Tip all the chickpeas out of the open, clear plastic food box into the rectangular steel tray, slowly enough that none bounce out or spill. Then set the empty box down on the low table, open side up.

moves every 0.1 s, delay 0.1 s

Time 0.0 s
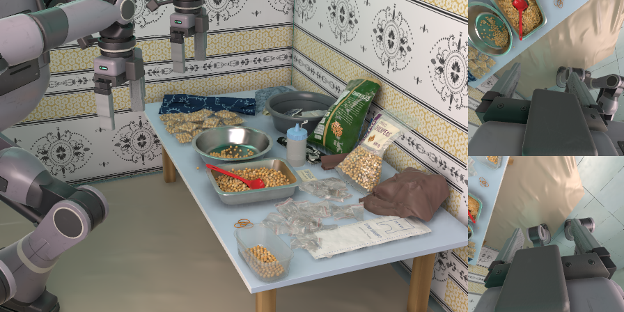C527 R447632550500600500456500410094e402581494 L474635635499600500457499410094e430574692

hold
L501500500
L504502501498500499500
L508505504496499499500
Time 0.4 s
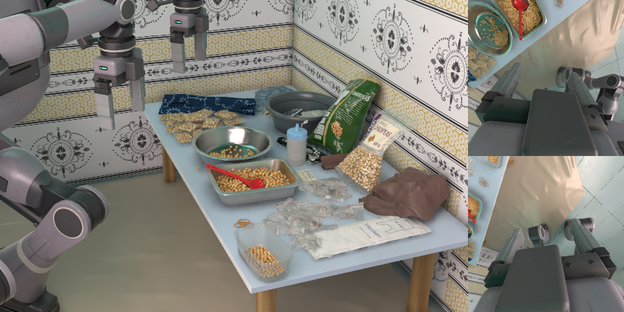C527 R447632550500600500456500410094e402581494 L474635635499600500457499410094e430574692

L514508506494499498500e497513507
L520512508492499496500e495517509
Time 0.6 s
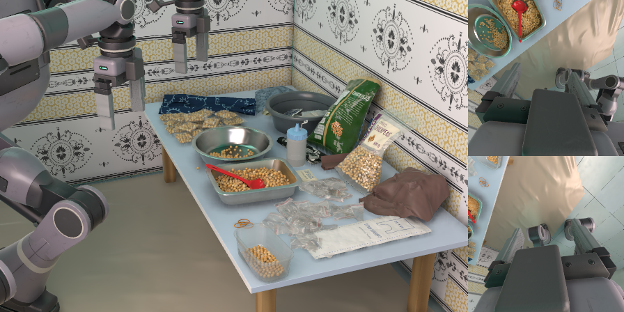C527 R447632550500600500456500410094e402581494 L475636636500600497457497410094e430577693

L523516510491499496500e495526511
L526522512490499495500e495534511
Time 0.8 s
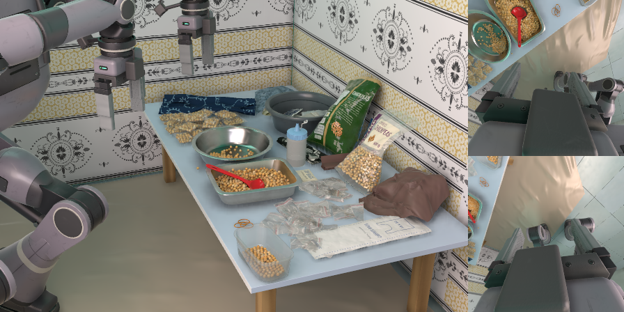C527 R447632550500600500456500410094e402581494 L480638638503600491458493410094e429580695

L528529512489499494500e495537509
L529535510489500493500e496543506
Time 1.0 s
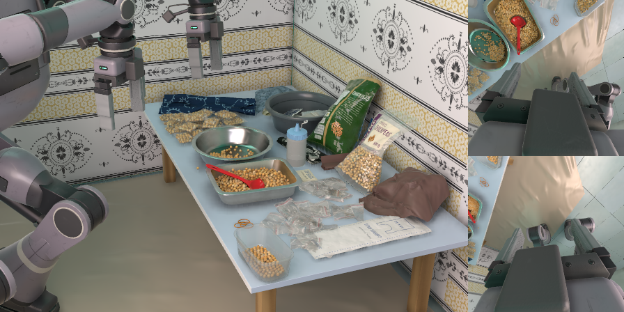C527 R447632550500600500456500410094e402581494 L487645641508598481458486410094e427592699

Re500499500 L528542506490501493500e498546502
L526549500490503493500e499549497
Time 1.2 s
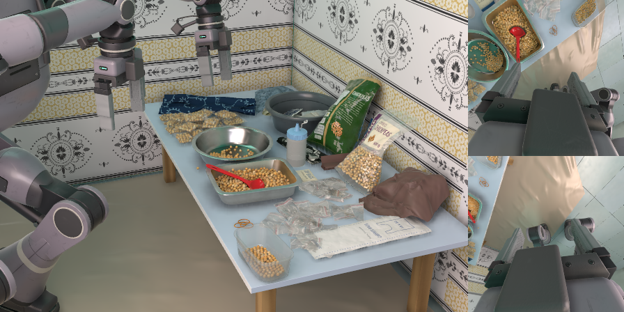C527 R447632550500600500456500410094e402581494 L493653643513595473457481412094e427602699

L524554492491505492500e503551490
L521557483493507492500e504551484
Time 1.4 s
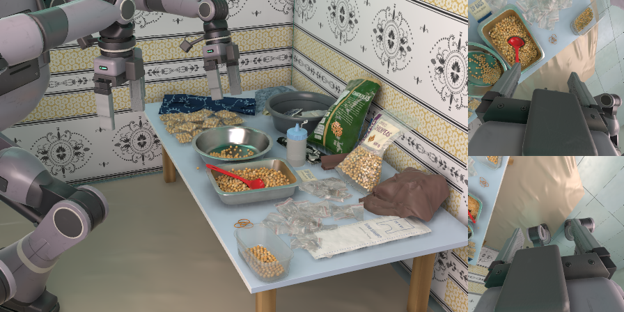C527 R447632550500600500456500410094e402581494 L497661643516593467454477414094e427608698

L516558473495509491500e506547479
L512558463497511491500e507544474
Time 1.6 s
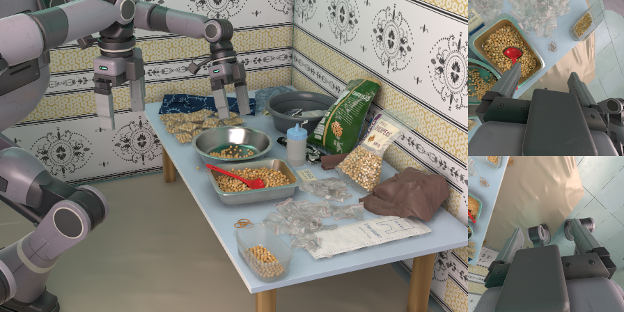C527 R447632550500600500456500410094e402581494 L503677638520589459447475419094e428625692

L508553455498513491500e509540469
L504548448499515491500e510535466
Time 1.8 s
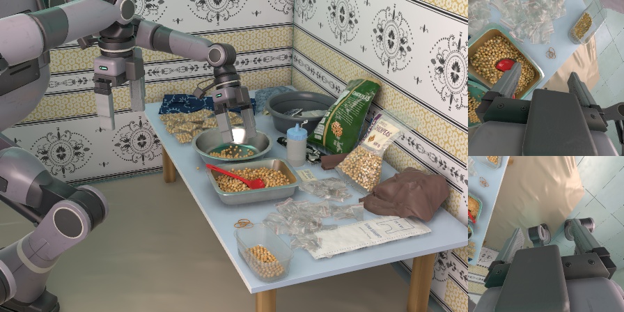C527 R447632550500600500456500410094e402581494 L505687632522587457440477423094e430629689

L501541445500515490500e510529465
L499533444500515489500e509524466
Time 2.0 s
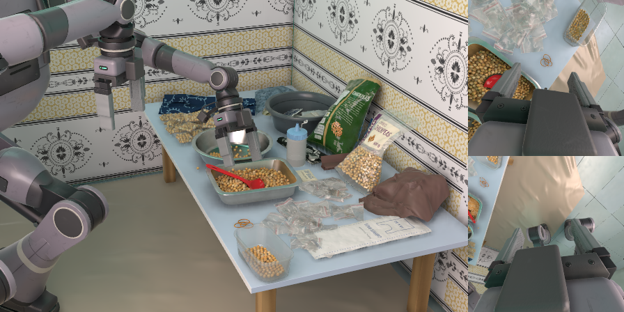C527 R447632550500600500456500410094e402581494 L506697620523585453430481431094e432637682

L498525447500515490500e508519467
L497519451501514491500e508515469
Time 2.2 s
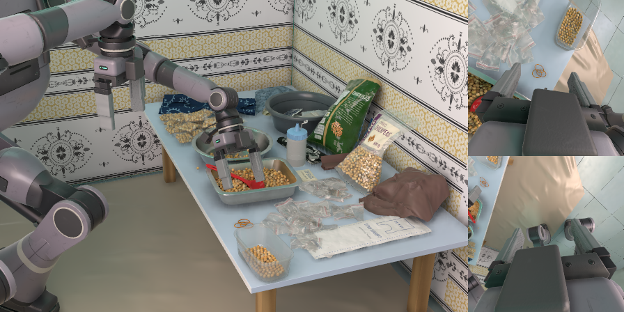C527 R447632550500600500456500410094e402581494 L506705607524584451421487440094e435643674

L496514458501512492500e506511474
L496509468501509494500e504507481
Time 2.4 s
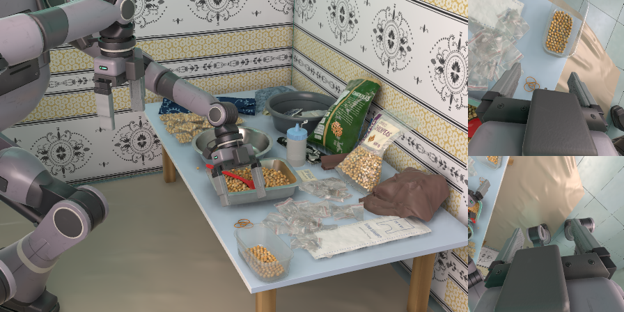C527 R447632550500600500456500410094e402581494 L506709596524582448414493449094e437646667

L497505477500506495500e503504487
L499502488500504497500
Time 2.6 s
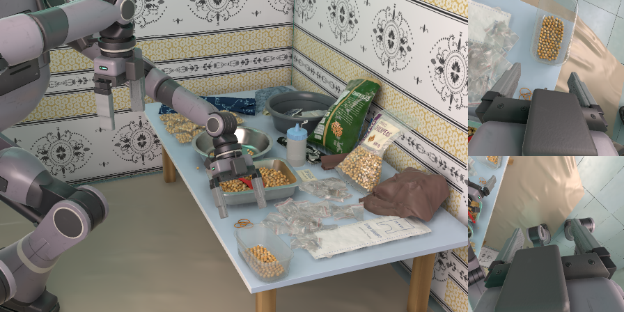C527 R447632550500600500456500410094e402581494 L505712589524581447411498455094e438648662

L499501496
hold
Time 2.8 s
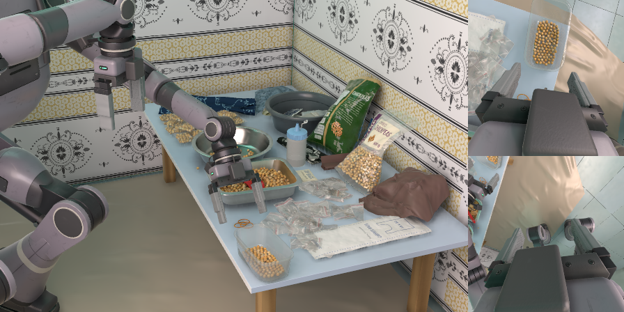C527 R447632550500600500456500410094e402581494 L505712585525581447409500459094e438648660

hold
hold
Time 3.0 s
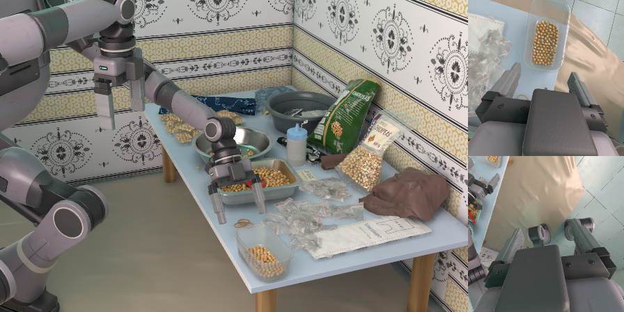C527 R447632550500600500456500410094e402581494 L505712585524581447409500459094e438648660

L504501499
L508502496
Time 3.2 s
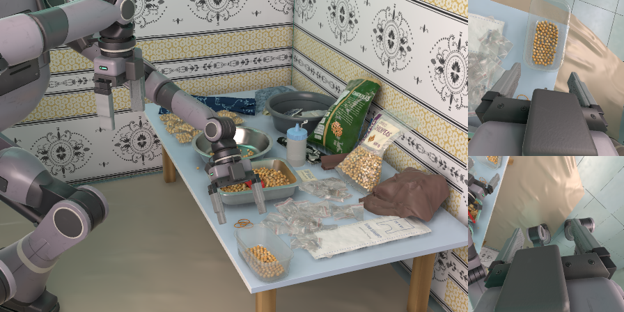C527 R447632550500600500456500410094e402581494 L505712585524581447409500459094e438648660

L509505490
L508508485
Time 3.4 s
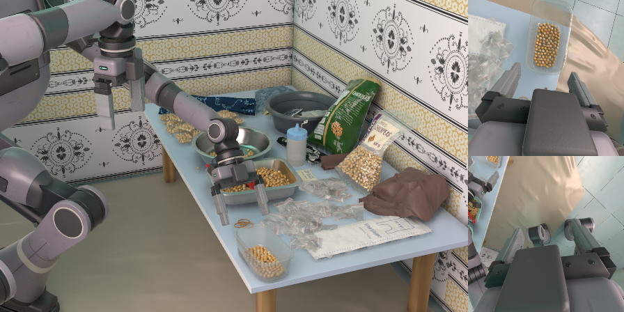C527 R447632550500600500456500410094e402581494 L508713583524581446409500459094e440649656

L508509484500499500500
L507507485
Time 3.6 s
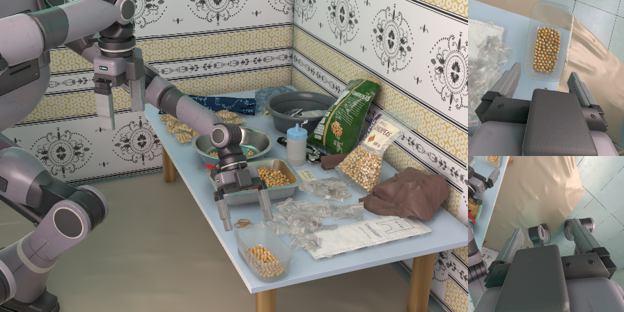C527 R447632550500600500456500410094e402581494 L510715580525581446409500458094e441650651

L507506485
L506506486
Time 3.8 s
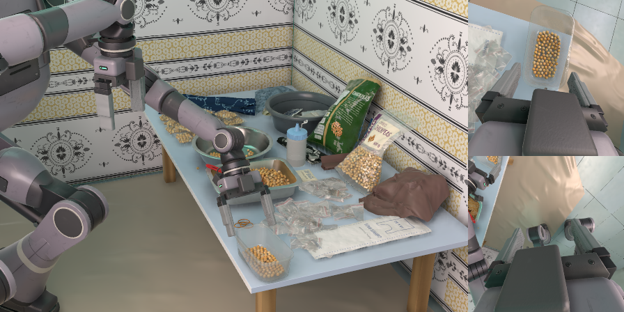C527 R447632550500600500456500410094e402581494 L511717576525581447409500458094e442650647

L506505487
L505505488
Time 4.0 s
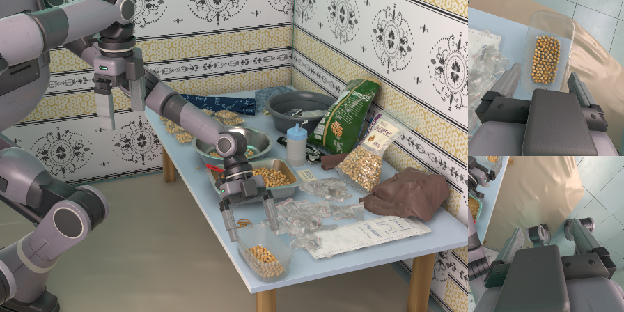C527 R447632550500600500456500410094e402581494 L512718574525581447409500458094e443650642

L504503490
L502502495
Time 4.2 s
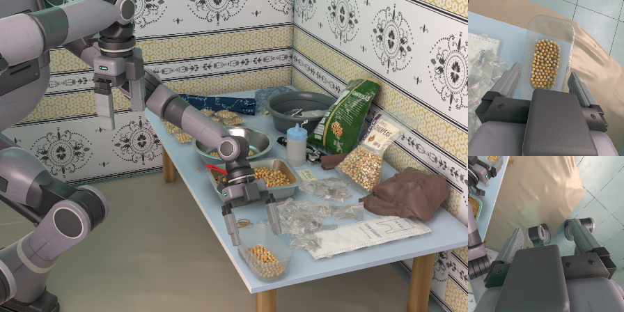C527 R447632550500600500456500410094e402581494 L513719572525581447409500458094e444649640

L501500498
hold
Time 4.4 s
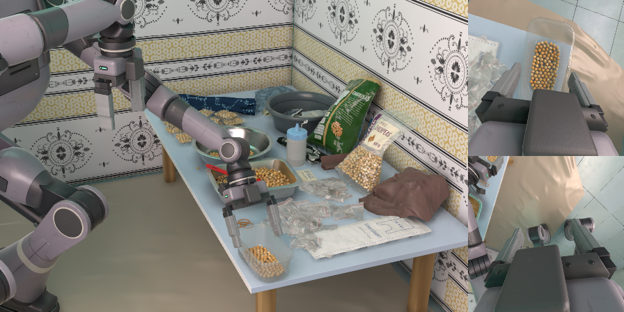C527 R447632550500600500456500410094e402581494 L514719571525581447409500458094e444649638

L500500500500500500497
hold
hold
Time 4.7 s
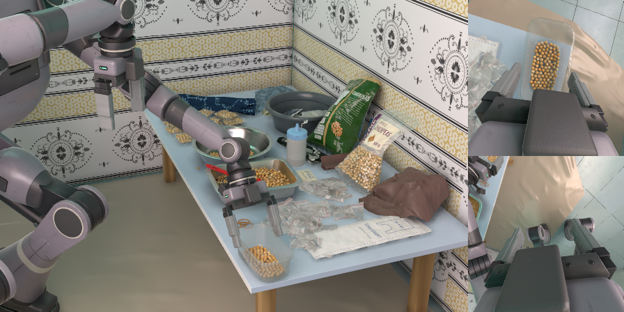C527 R447632550500600500456500410094e402581494 L514719571525581447409500458094e444649638

L500500500500500500497
hold
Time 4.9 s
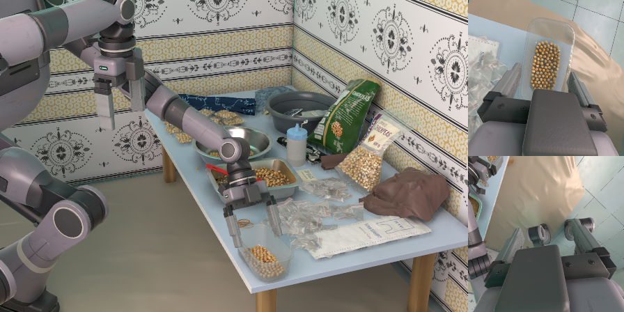C527 R447632550500600500456500410094e402581494 L514719571525581447409500458090e444649638

hold
hold
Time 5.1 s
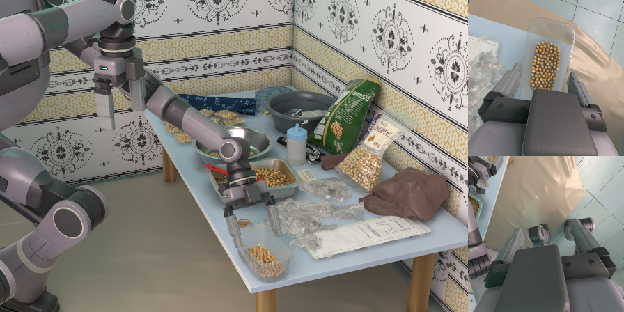C527 R447632550500600500456500410094e402581494 L514719571525581447409500458090e444649638

hold
L500496500
L500490500
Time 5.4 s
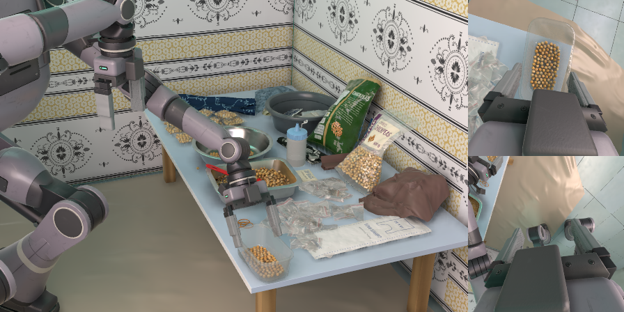C527 R447632550500600500456500410094e402581494 L514719571525581447409500458090e444649638

L500480500
L501471501
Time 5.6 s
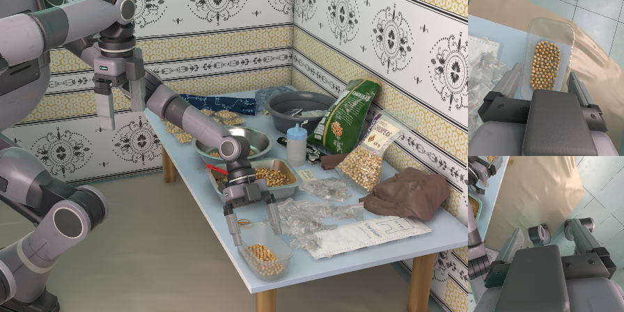C527 R447632550499600500456500410094e402581494 L514716571525581447409500458090e444648641

L501462505500502500500
L501457511500504500500
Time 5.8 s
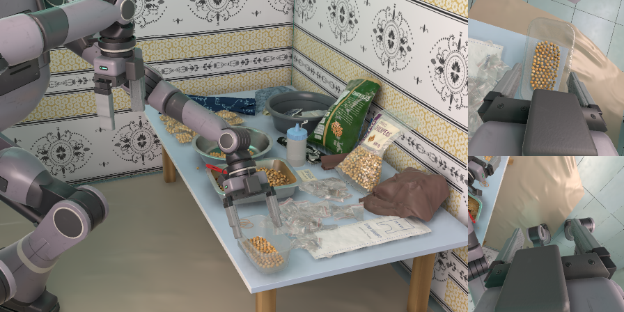C527 R447632550499600500456500410094e402581494 L514711571525581447409500458090e445648643

L501461522499507500500
L501468533500510500500
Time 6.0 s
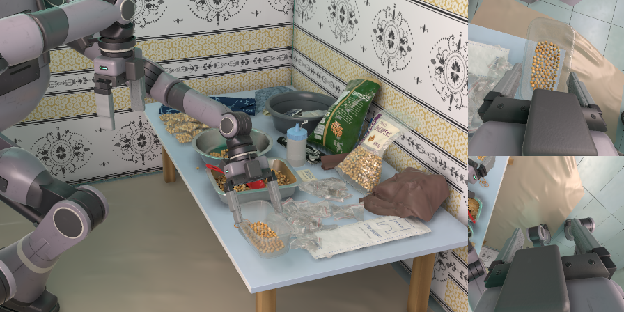C527 R447632550499600500456500410094e402581494 L514702573523581446408500460090e446645648

L502478541502511500500
L502484544503511499500
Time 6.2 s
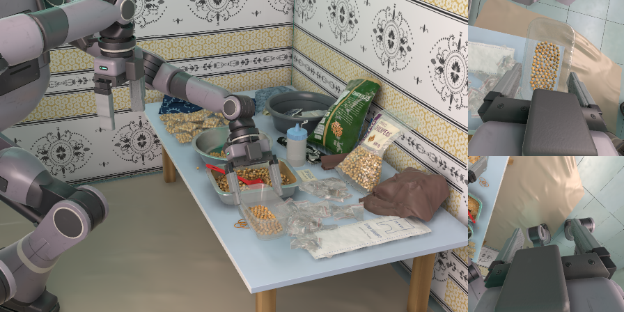C527 R447632550499600500456500410094e402581494 L514693583518581445405501469090e446641658

L501490545504511499500
L502492547506511498500
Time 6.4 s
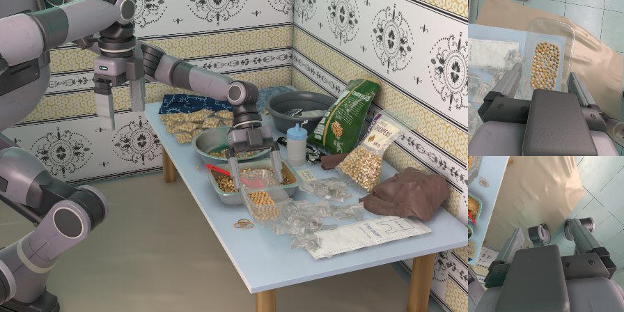C527 R447632550499600500456500410094e402581494 L514691590515582446403502475090e446639661

L502494547508510497500
L502495547508510496500
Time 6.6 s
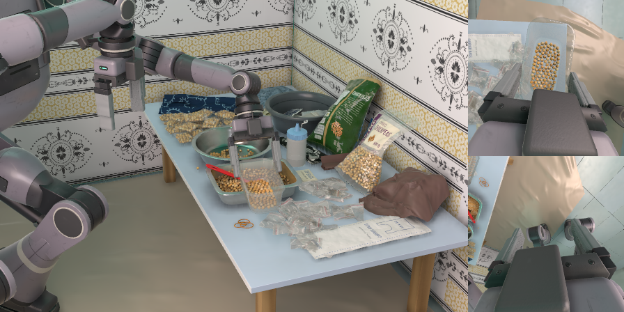C527 R447632550499600500456500410094e402581494 L514689603512585449401505486090e445635668

L502496547508510496500
L502497547508509496500
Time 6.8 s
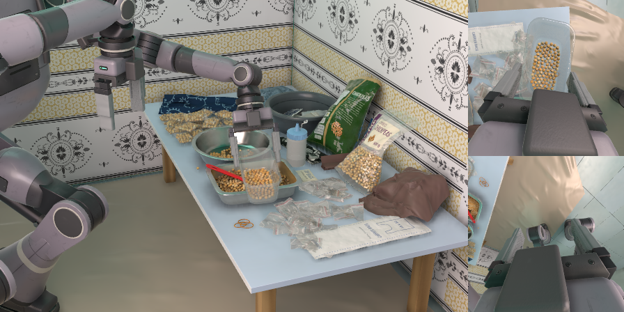C527 R447632550499600500456500410094e402581494 L514688611511587453401508492090e444634670

L502498546509509495500e495485520
L501498546509509494500
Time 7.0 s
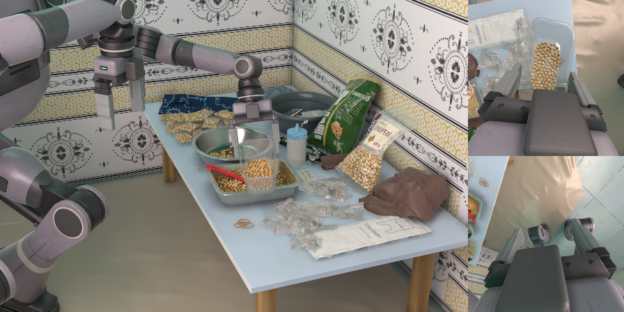C527 R447632550500600500456500410094e402581494 L514688624510591459401512502090e443629677

L502498545509509493500
L502499544510509493500
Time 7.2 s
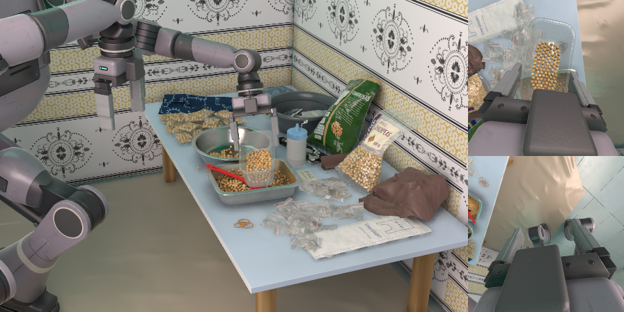C527 R447632550499600500456500410094e402581494 L514687632511592463401515508090e442628679

L501499543510508493500
L501498541510508492500
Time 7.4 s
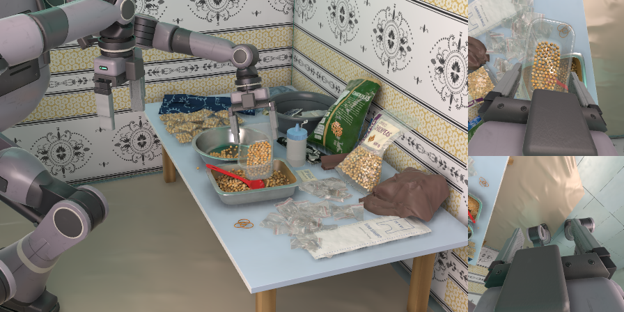C527 R447632550499600500456500410094e402581494 L515687644515595471404520518090e438624685

L502499538510508491500
L502499534511508490500
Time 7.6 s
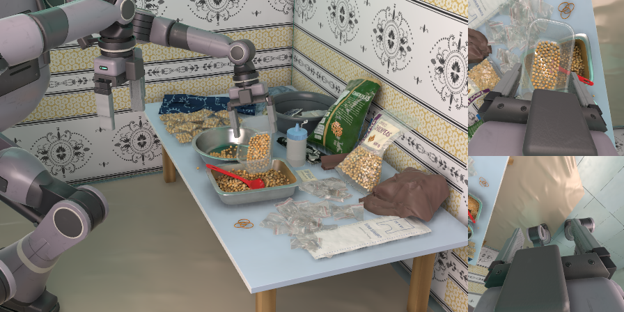C527 R447632550500600500456500410094e402581494 L515687653519596477406525525090e436621689

L501499528511508489500
L501499521510507489500
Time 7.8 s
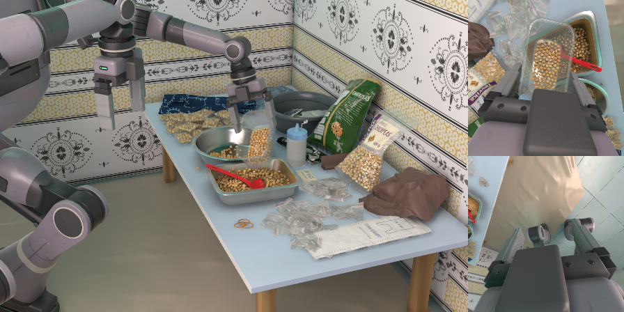C527 R447632550499600500456500410094e402581494 L515687658524596482409528531090e435619690

L500499513508505490500
L500499506506504492500
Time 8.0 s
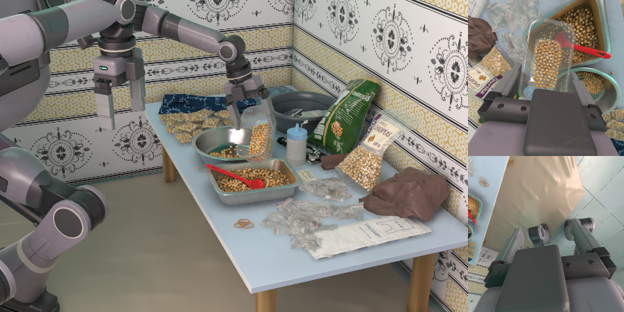C527 R447632550500600500456500410094e402581494 L515687663531594488414533539090e432616693

L500500503504503495500
L500500501503502497500
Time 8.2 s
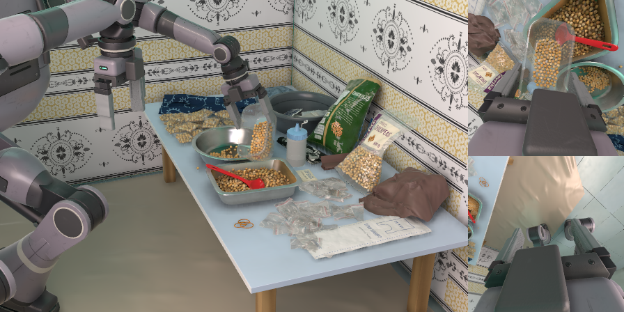C527 R447632550500600500456500410094e402581494 L515687665536593492417536543090e431614695

hold
hold
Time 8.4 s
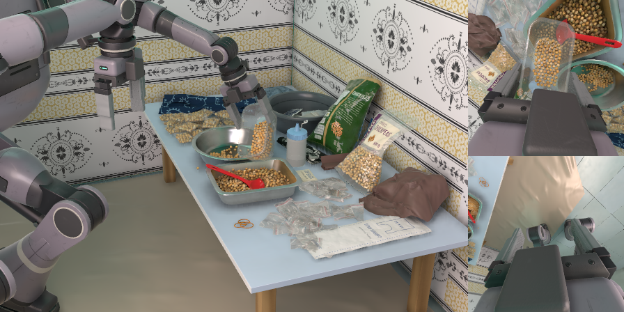C527 R447632550499600500456500410094e402581494 L515687665539592494419537546090e430613695

hold
hold
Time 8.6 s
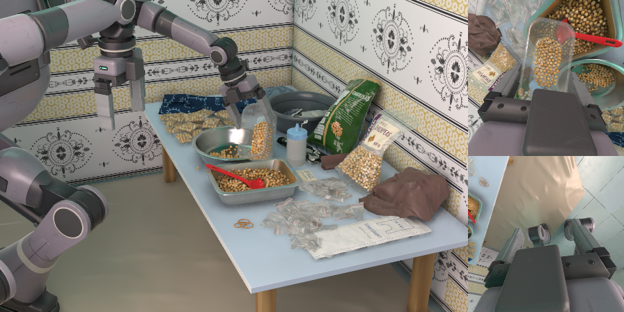C527 R447632550500600500456500410094e402581494 L515687665539592494419537546090e430613695

hold
hold
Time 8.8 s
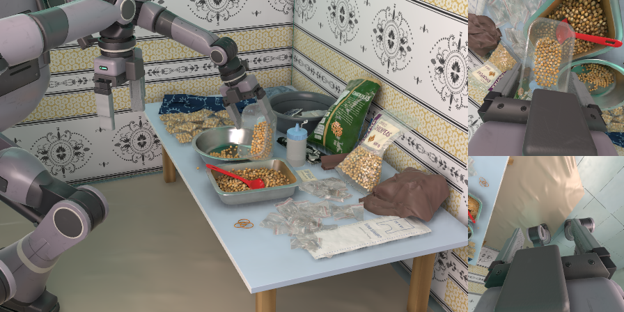C527 R447632550500600500456500410094e402581494 L515687665539592494419537546090e430613695

L499499499501500498500
L498500498504500495500
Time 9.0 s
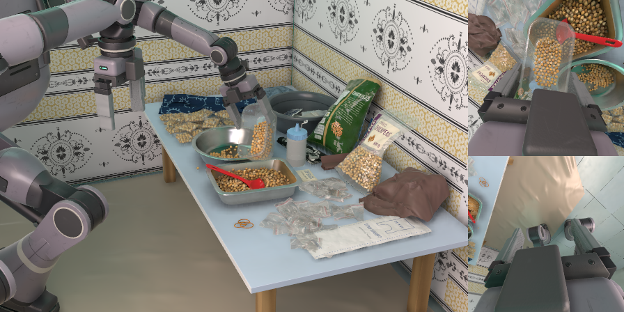C527 R447632550500600500456500410094e402581494 L515687665539592494419537546090e430613695

L495502496507500491500
L492504494509500489500
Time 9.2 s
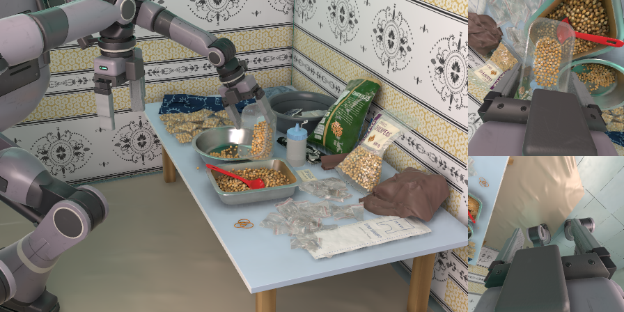C527 R447632550500600500456500410094e402581494 L514687665542591497420538547090e430612696

L490506493510500488500
L490509491510500487500
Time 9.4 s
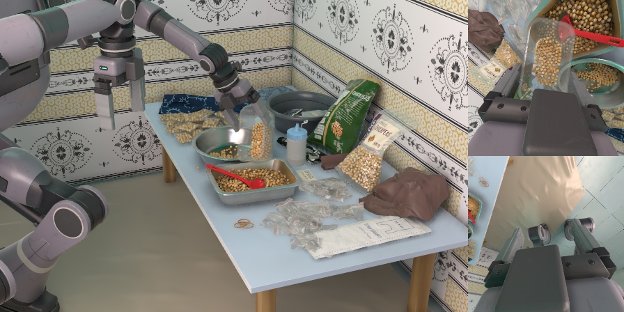C527 R447632550500600500456500410094e402581494 L513688664549587503424541549090e429611697

L491510491509500487500
L492509492509500488500
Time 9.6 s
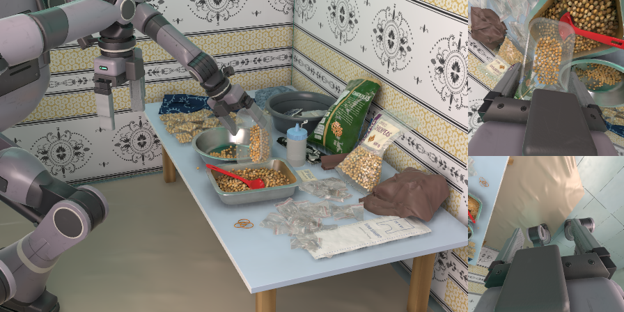C527 R447632550500600500456500410094e402581494 L510690662557582510428544553090e428613697

L492508493508500489500
L492508494508500490500
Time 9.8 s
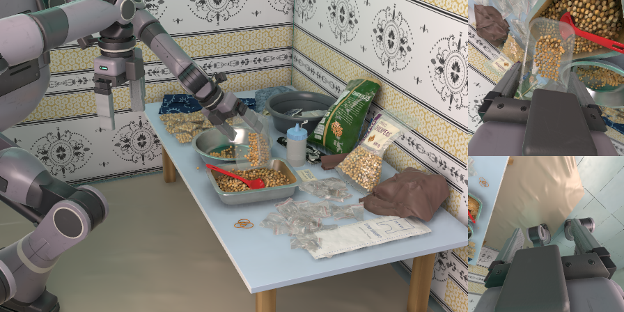C527 R447632550500600500456500410094e402581494 L509692660564575515432547556090e428616696

L493506494508500490500
L493504494507500491500
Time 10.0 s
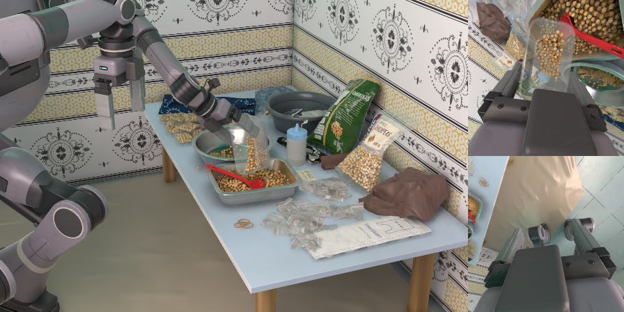C527 R447632550500600500456500410094e402581494 L506694658571567521436549560090e427622694

L493501495506500492500
L494498495506501492500
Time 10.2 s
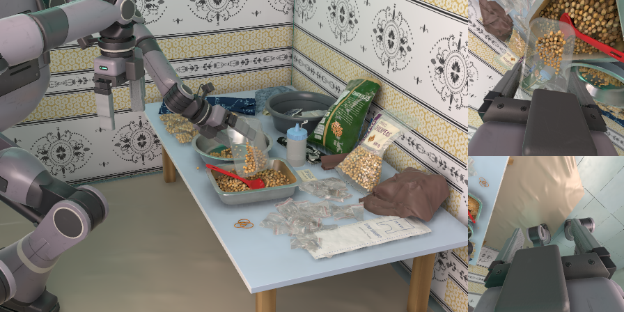C527 R447632550500600500456500410094e402581494 L505695657574563524438549562090e427624694

L495498495506501493500
L494499496506500493500
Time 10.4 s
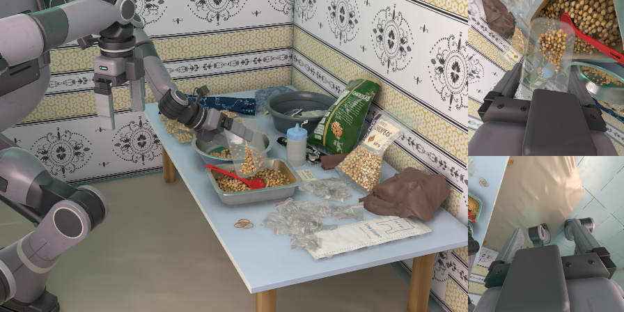C527 R447632550500600500456500410094e402581494 L504694656579556527443550565090e426627693

L494500496506500493500
L494500495505500493500
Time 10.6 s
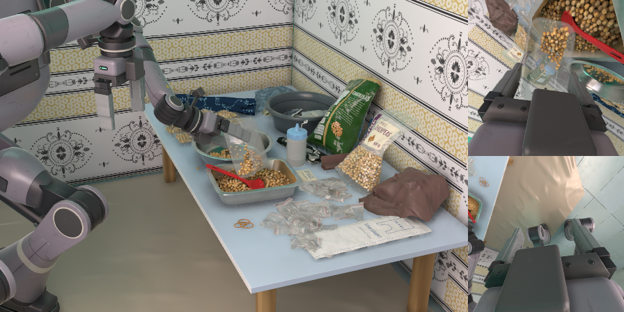C527 R447632550500600500456500410094e402581494 L502694655581551529445550567090e425630692

L495499495505500492500
L494500495506500492500
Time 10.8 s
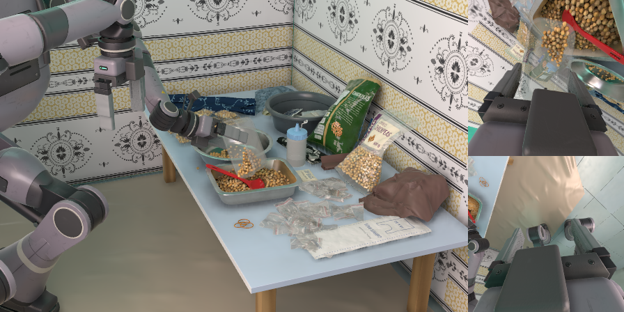C527 R447632550500600500456500410094e402581494 L501694653584545531448550569090e425633690

L494500495506500493500
L494500495506500493500
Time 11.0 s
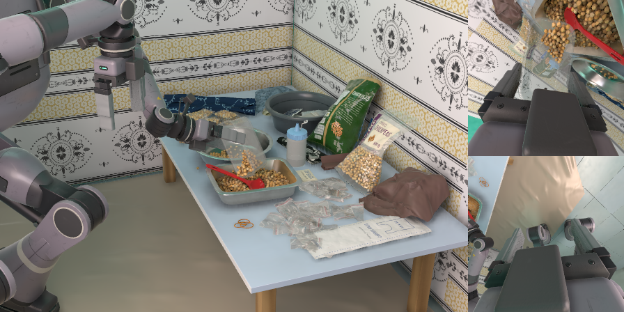C527 R447632550500600500456500410094e402581494 L500694653586540533450550571090e424635690

L494501496506500493500
L494502496505500493500
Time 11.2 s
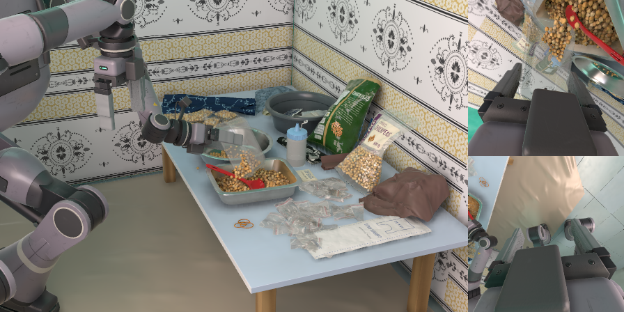C527 R447632550500600500456500410094e402581494 L499694652588534534452549573090e424638688

L494501496505500492500
L494501495506500492500
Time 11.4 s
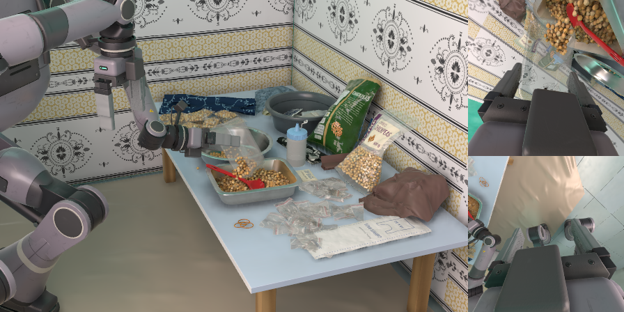C527 R447632550500600500456500410094e402581494 L497695650590526536456548576090e422642686

L494502495506500493500
L494502495505500493500
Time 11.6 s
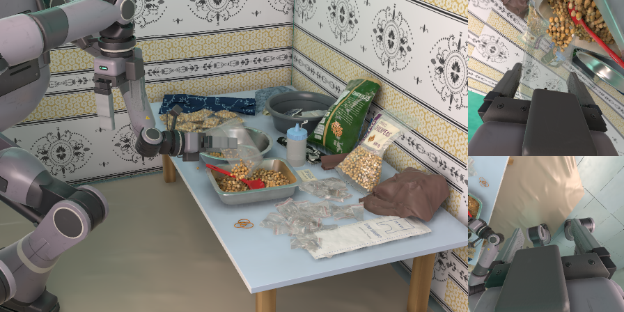C527 R447632550500600500456500410094e402581494 L496695650591521537458547577090e422643685

L494502496505500493500
L495503496505500493500
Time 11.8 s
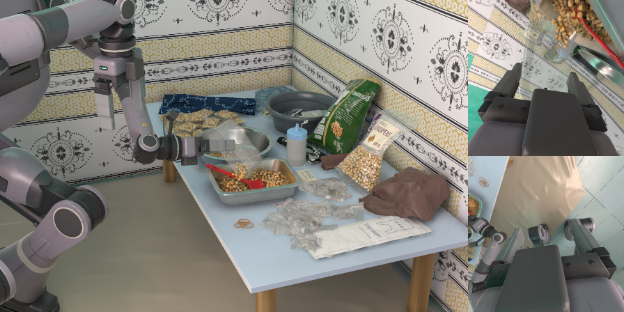C527 R447632550500600500456500410094e402581494 L495696648592513538461546580090e421647682

L496502496505500494500
L497501497503500496500
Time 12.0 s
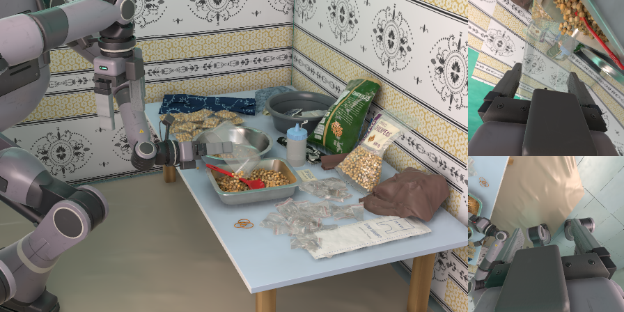C527 R447632550500600500456500410094e402581494 L494696647592508538463545581090e421648680

hold
hold
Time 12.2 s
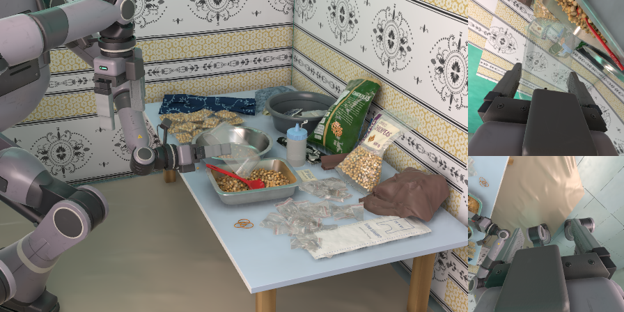C527 R447632550500600500456500410094e402581494 L493696647592504538464544582090e420650679

L500500500501500500500
hold
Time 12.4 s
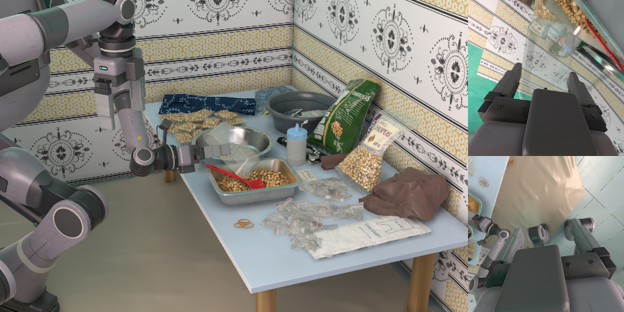C527 R447632550500600500456500410094e402581494 L493696647592504538464544582090e420650679

hold
L500498500498500502500
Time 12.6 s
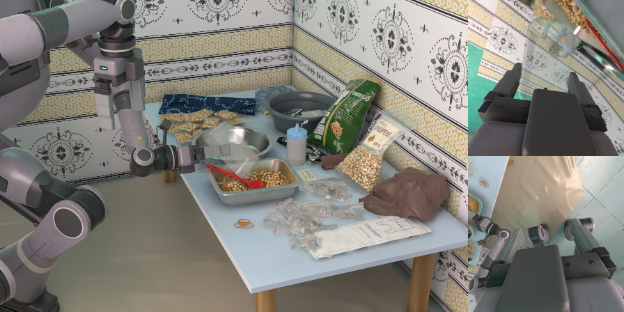C527 R447632550500600500456500410094e402581494 L493696647592504538464543583090e420650679

L501497500496500505500
L502495500493499509500e506487509
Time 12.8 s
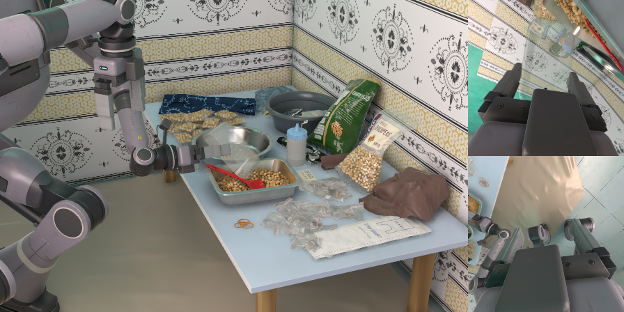C527 R447632550499600500456500410094e402581494 L493696647592505538464544582090e420650679

L504493498490498512500
L506491493486497516500
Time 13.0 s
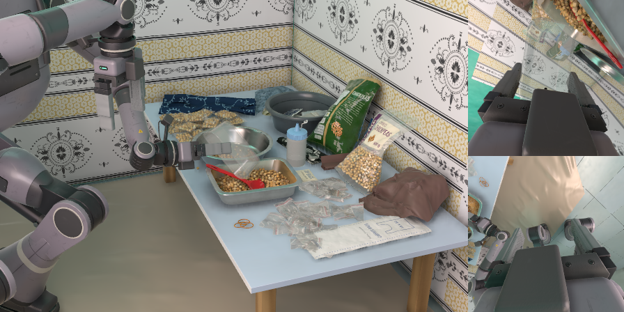C527 R447632550500600500456500410094e402581494 L494695646591516538459546579090e422645683

L508491487483496520500
L509491481482494521500
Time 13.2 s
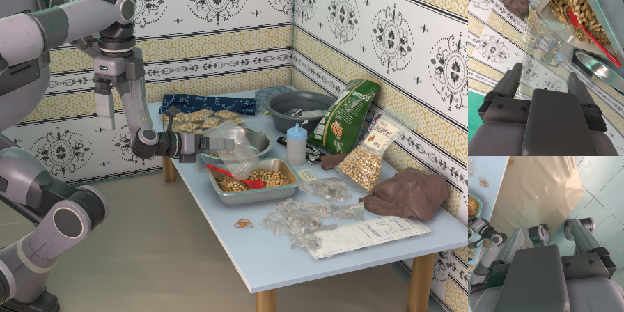C527 R447632550500600500456500410094e402581494 L495694645588528538453548574090e423643684

L509494476481493520500
L510496472480491519500
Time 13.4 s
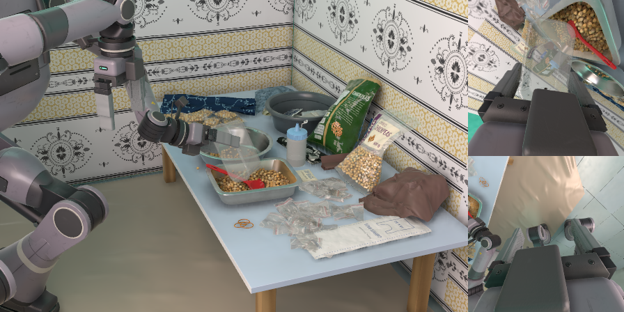C527 R447632550500600500456500410094e402581494 L497692641581547536442550564090e425641684

L510498470480490519500
L509500467480490518500
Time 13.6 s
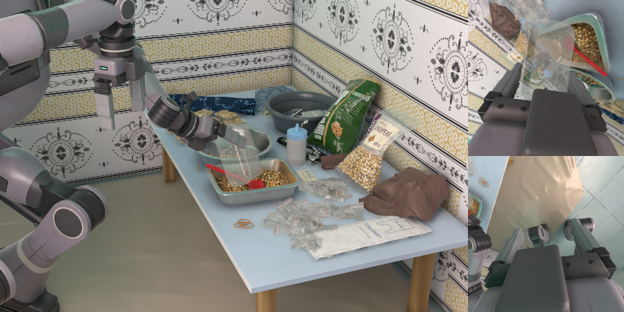C527 R447632550500600500456500410094e402581494 L500690633567567531428549549090e430643678

L509501466480489516500
L509503465479488515500
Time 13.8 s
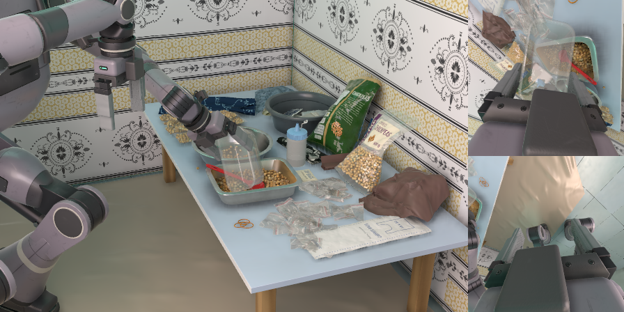C527 R447632550500600500456500410094e402581494 L501690628558577526421547539090e432644675

L509504464479488514500
L509506463478487513500
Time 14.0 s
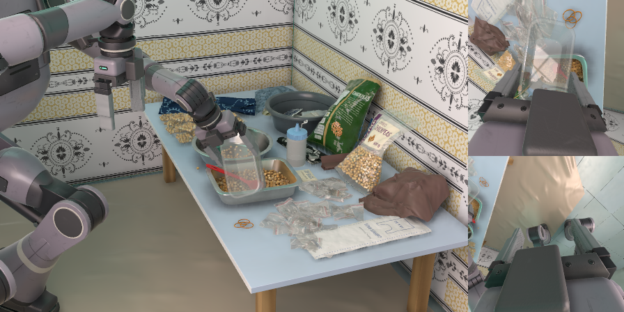C527 R447632550500600500456500410094e402581494 L504691620547587518413542524090e435647669

L509508463477487512500
L508509464477487510500
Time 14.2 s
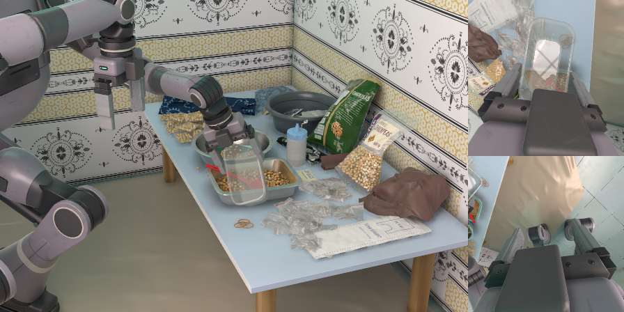C527 R447632550500600500456500410094e402581494 L507693610534594503406534504090e438649658

L508510465477486508500
L507513465476486507500
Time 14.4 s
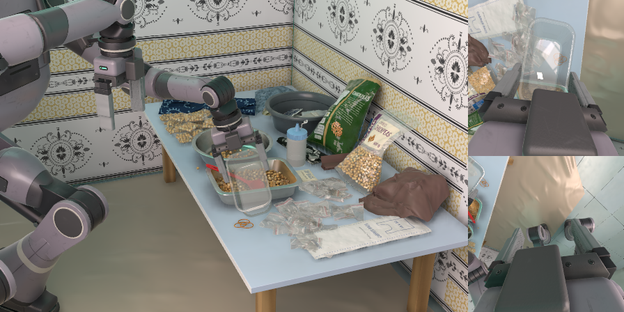C527 R447632550500600500456500410094e402581494 L508694604529596493404528493090e439650656

L507516466476487507500
L506520469475488506500
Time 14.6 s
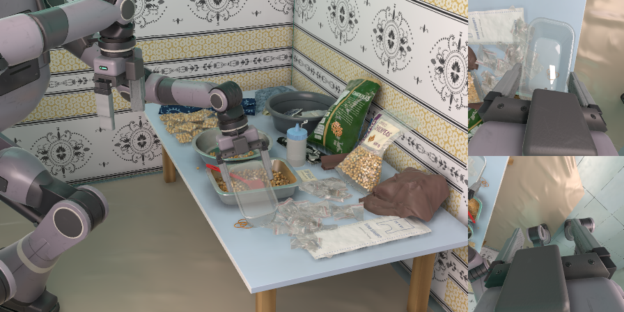C527 R447632550500600500456500410094e402581494 L510697596525594478405520478090e438652651

L505523472476490504500
L504531477481493502500
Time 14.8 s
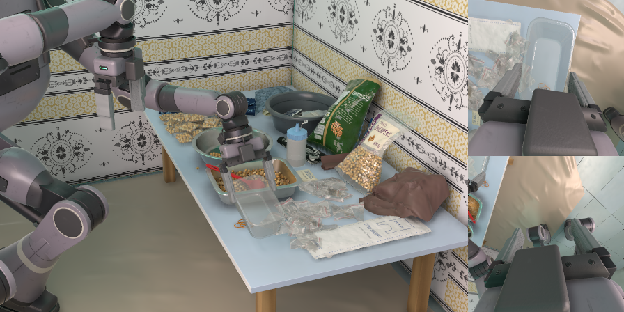C527 R447632550500600500456500410094e402581494 L512702587523588459407508464090e436656645

L504536484488496501500
L502533492494499500500
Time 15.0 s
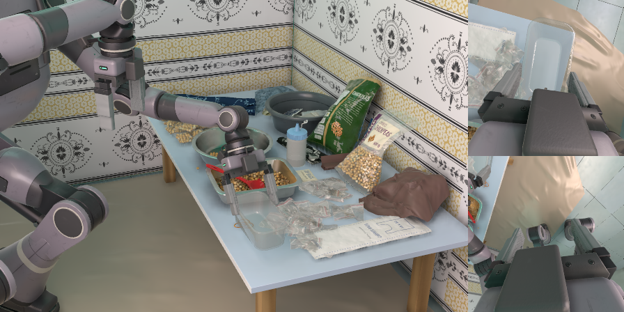C527 R447632550500600500456500410094e402581494 L513708583524584451409502459090e435657643

L501524497
L500514500
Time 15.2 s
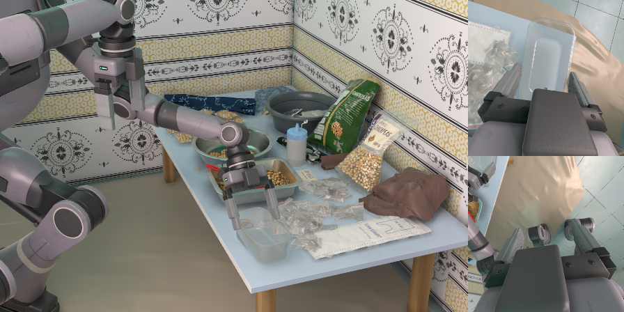C527 R447632550500600500456500410094e402581494 L513716581524581446409500458090e435657639

L500507500
hold
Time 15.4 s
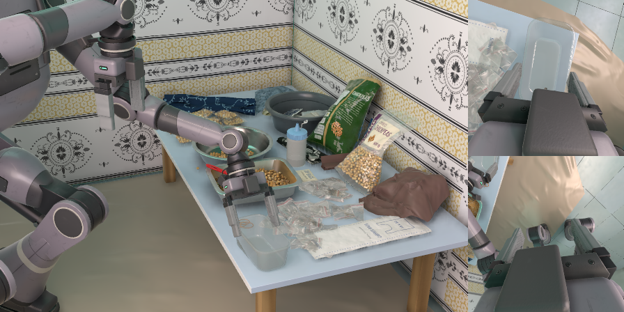C527 R447632550500600500456500410094e402581494 L513719581525581446409500458090e435657638

hold
L500502501501500500504
hold
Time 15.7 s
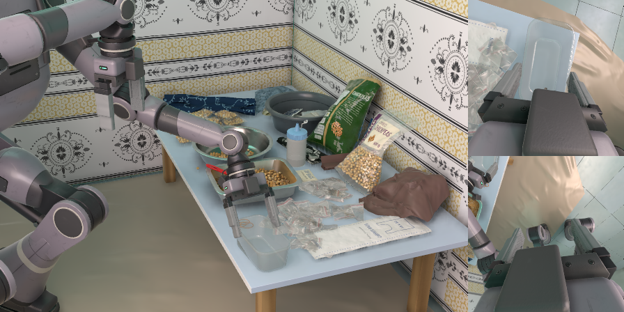C527 R447632550500600500456500410094e402581494 L514719581525581446409500458090e436657638

L499501501
L499497502500500500500
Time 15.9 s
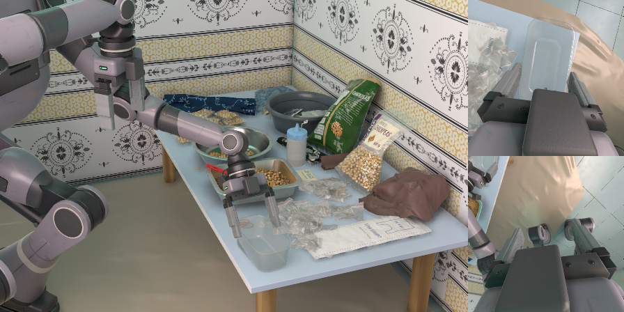C527 R447632550500600500456500410094e402581494 L514719581525581447409500458094e436657638

L499490504
L497482507
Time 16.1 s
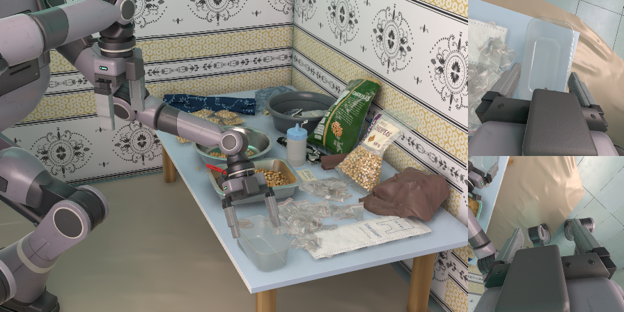C527 R447632550499600500456500410094e402581494 L513718581525581446409500458094e435657639

L495475510
L494469515
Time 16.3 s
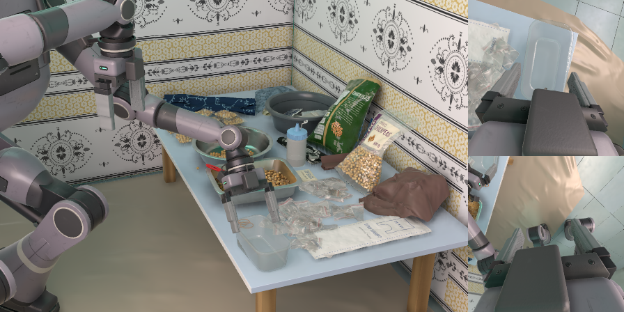C527 R447632550499600500456500410094e402581494 L513715582525581447409500458094e434658641

L492467518
L491468519
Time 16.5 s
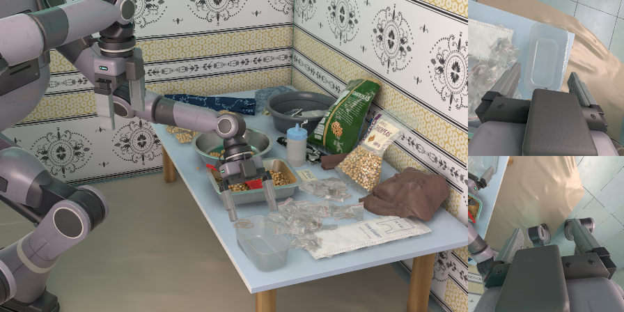C527 R447632550499600500456500410094e402581494 L511708586525581447409500458094e433658646

L491471519
L494479514
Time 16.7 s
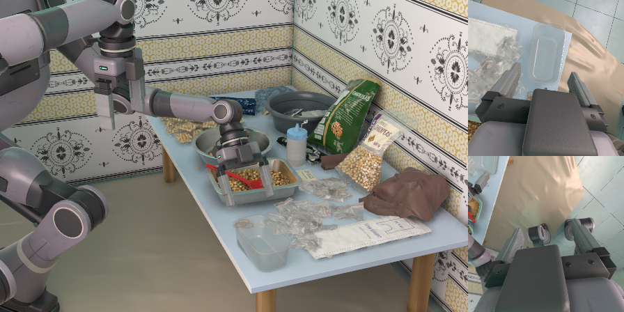C527 R447632550499600500456500410094e402581494 L509701590525581447409500458094e431658652

L496487509
L498495504
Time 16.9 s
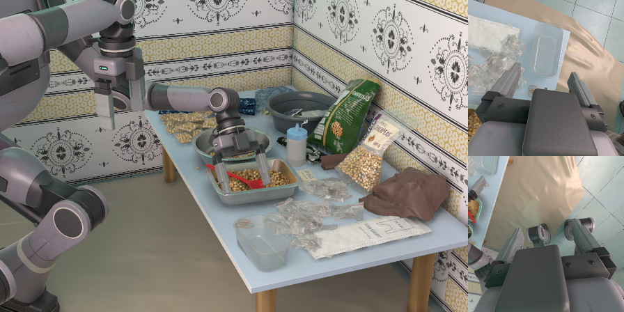C527 R447632550500600500456500410094e402581494 L508696593525581447409500458094e430657656

L500499501
hold
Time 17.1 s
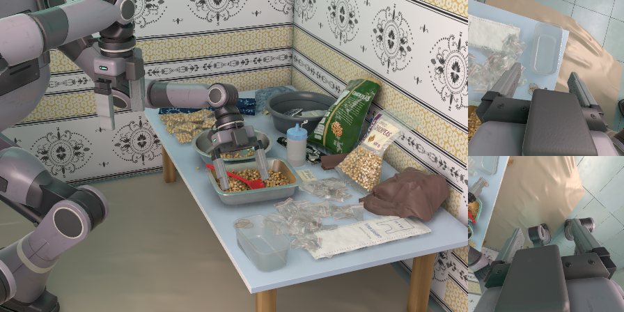C527 R447632550500600500456500410094e402581494 L507694595525581447409500458094e430657657

hold
L500500500
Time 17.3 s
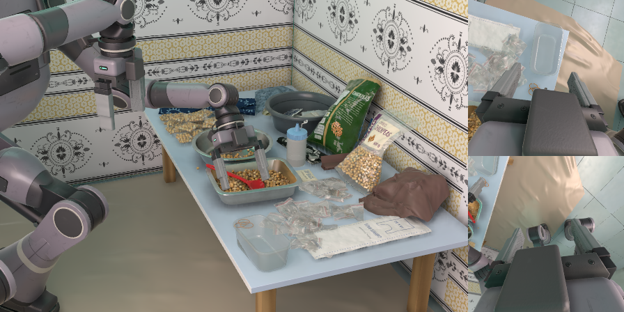C527 R447632550500600500456500410094e402581494 L507694595525581447409500458094e430657657

hold
hold
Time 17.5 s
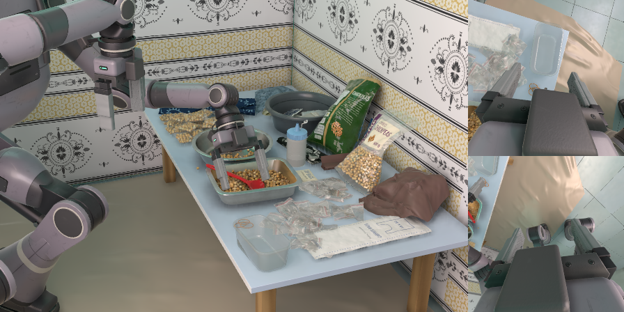C527 R447632550500600500456500410094e402581494 L507694595525581447409500458094e430657657

hold
hold
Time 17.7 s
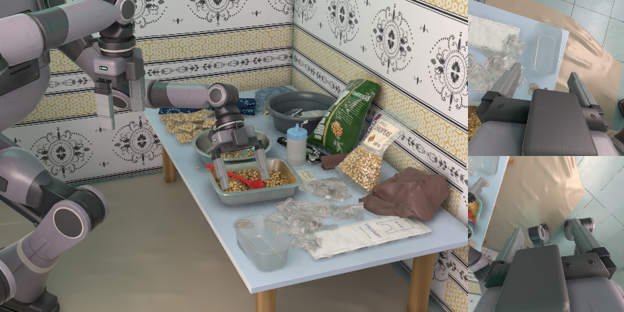C527 R447632550500600500456500410094e402581494 L507694595525581447409500458094e430657657

hold
hold
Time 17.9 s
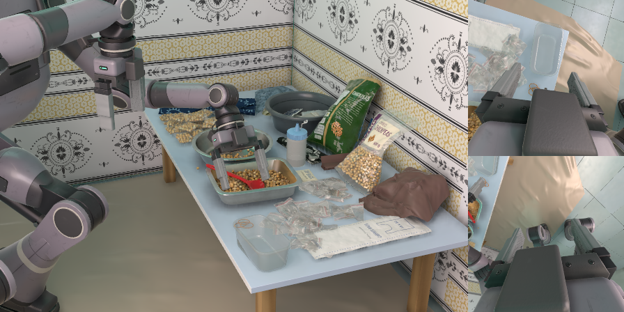C527 R447632550500600500456500410094e402581494 L507694595525581447409500458094e430657657

done
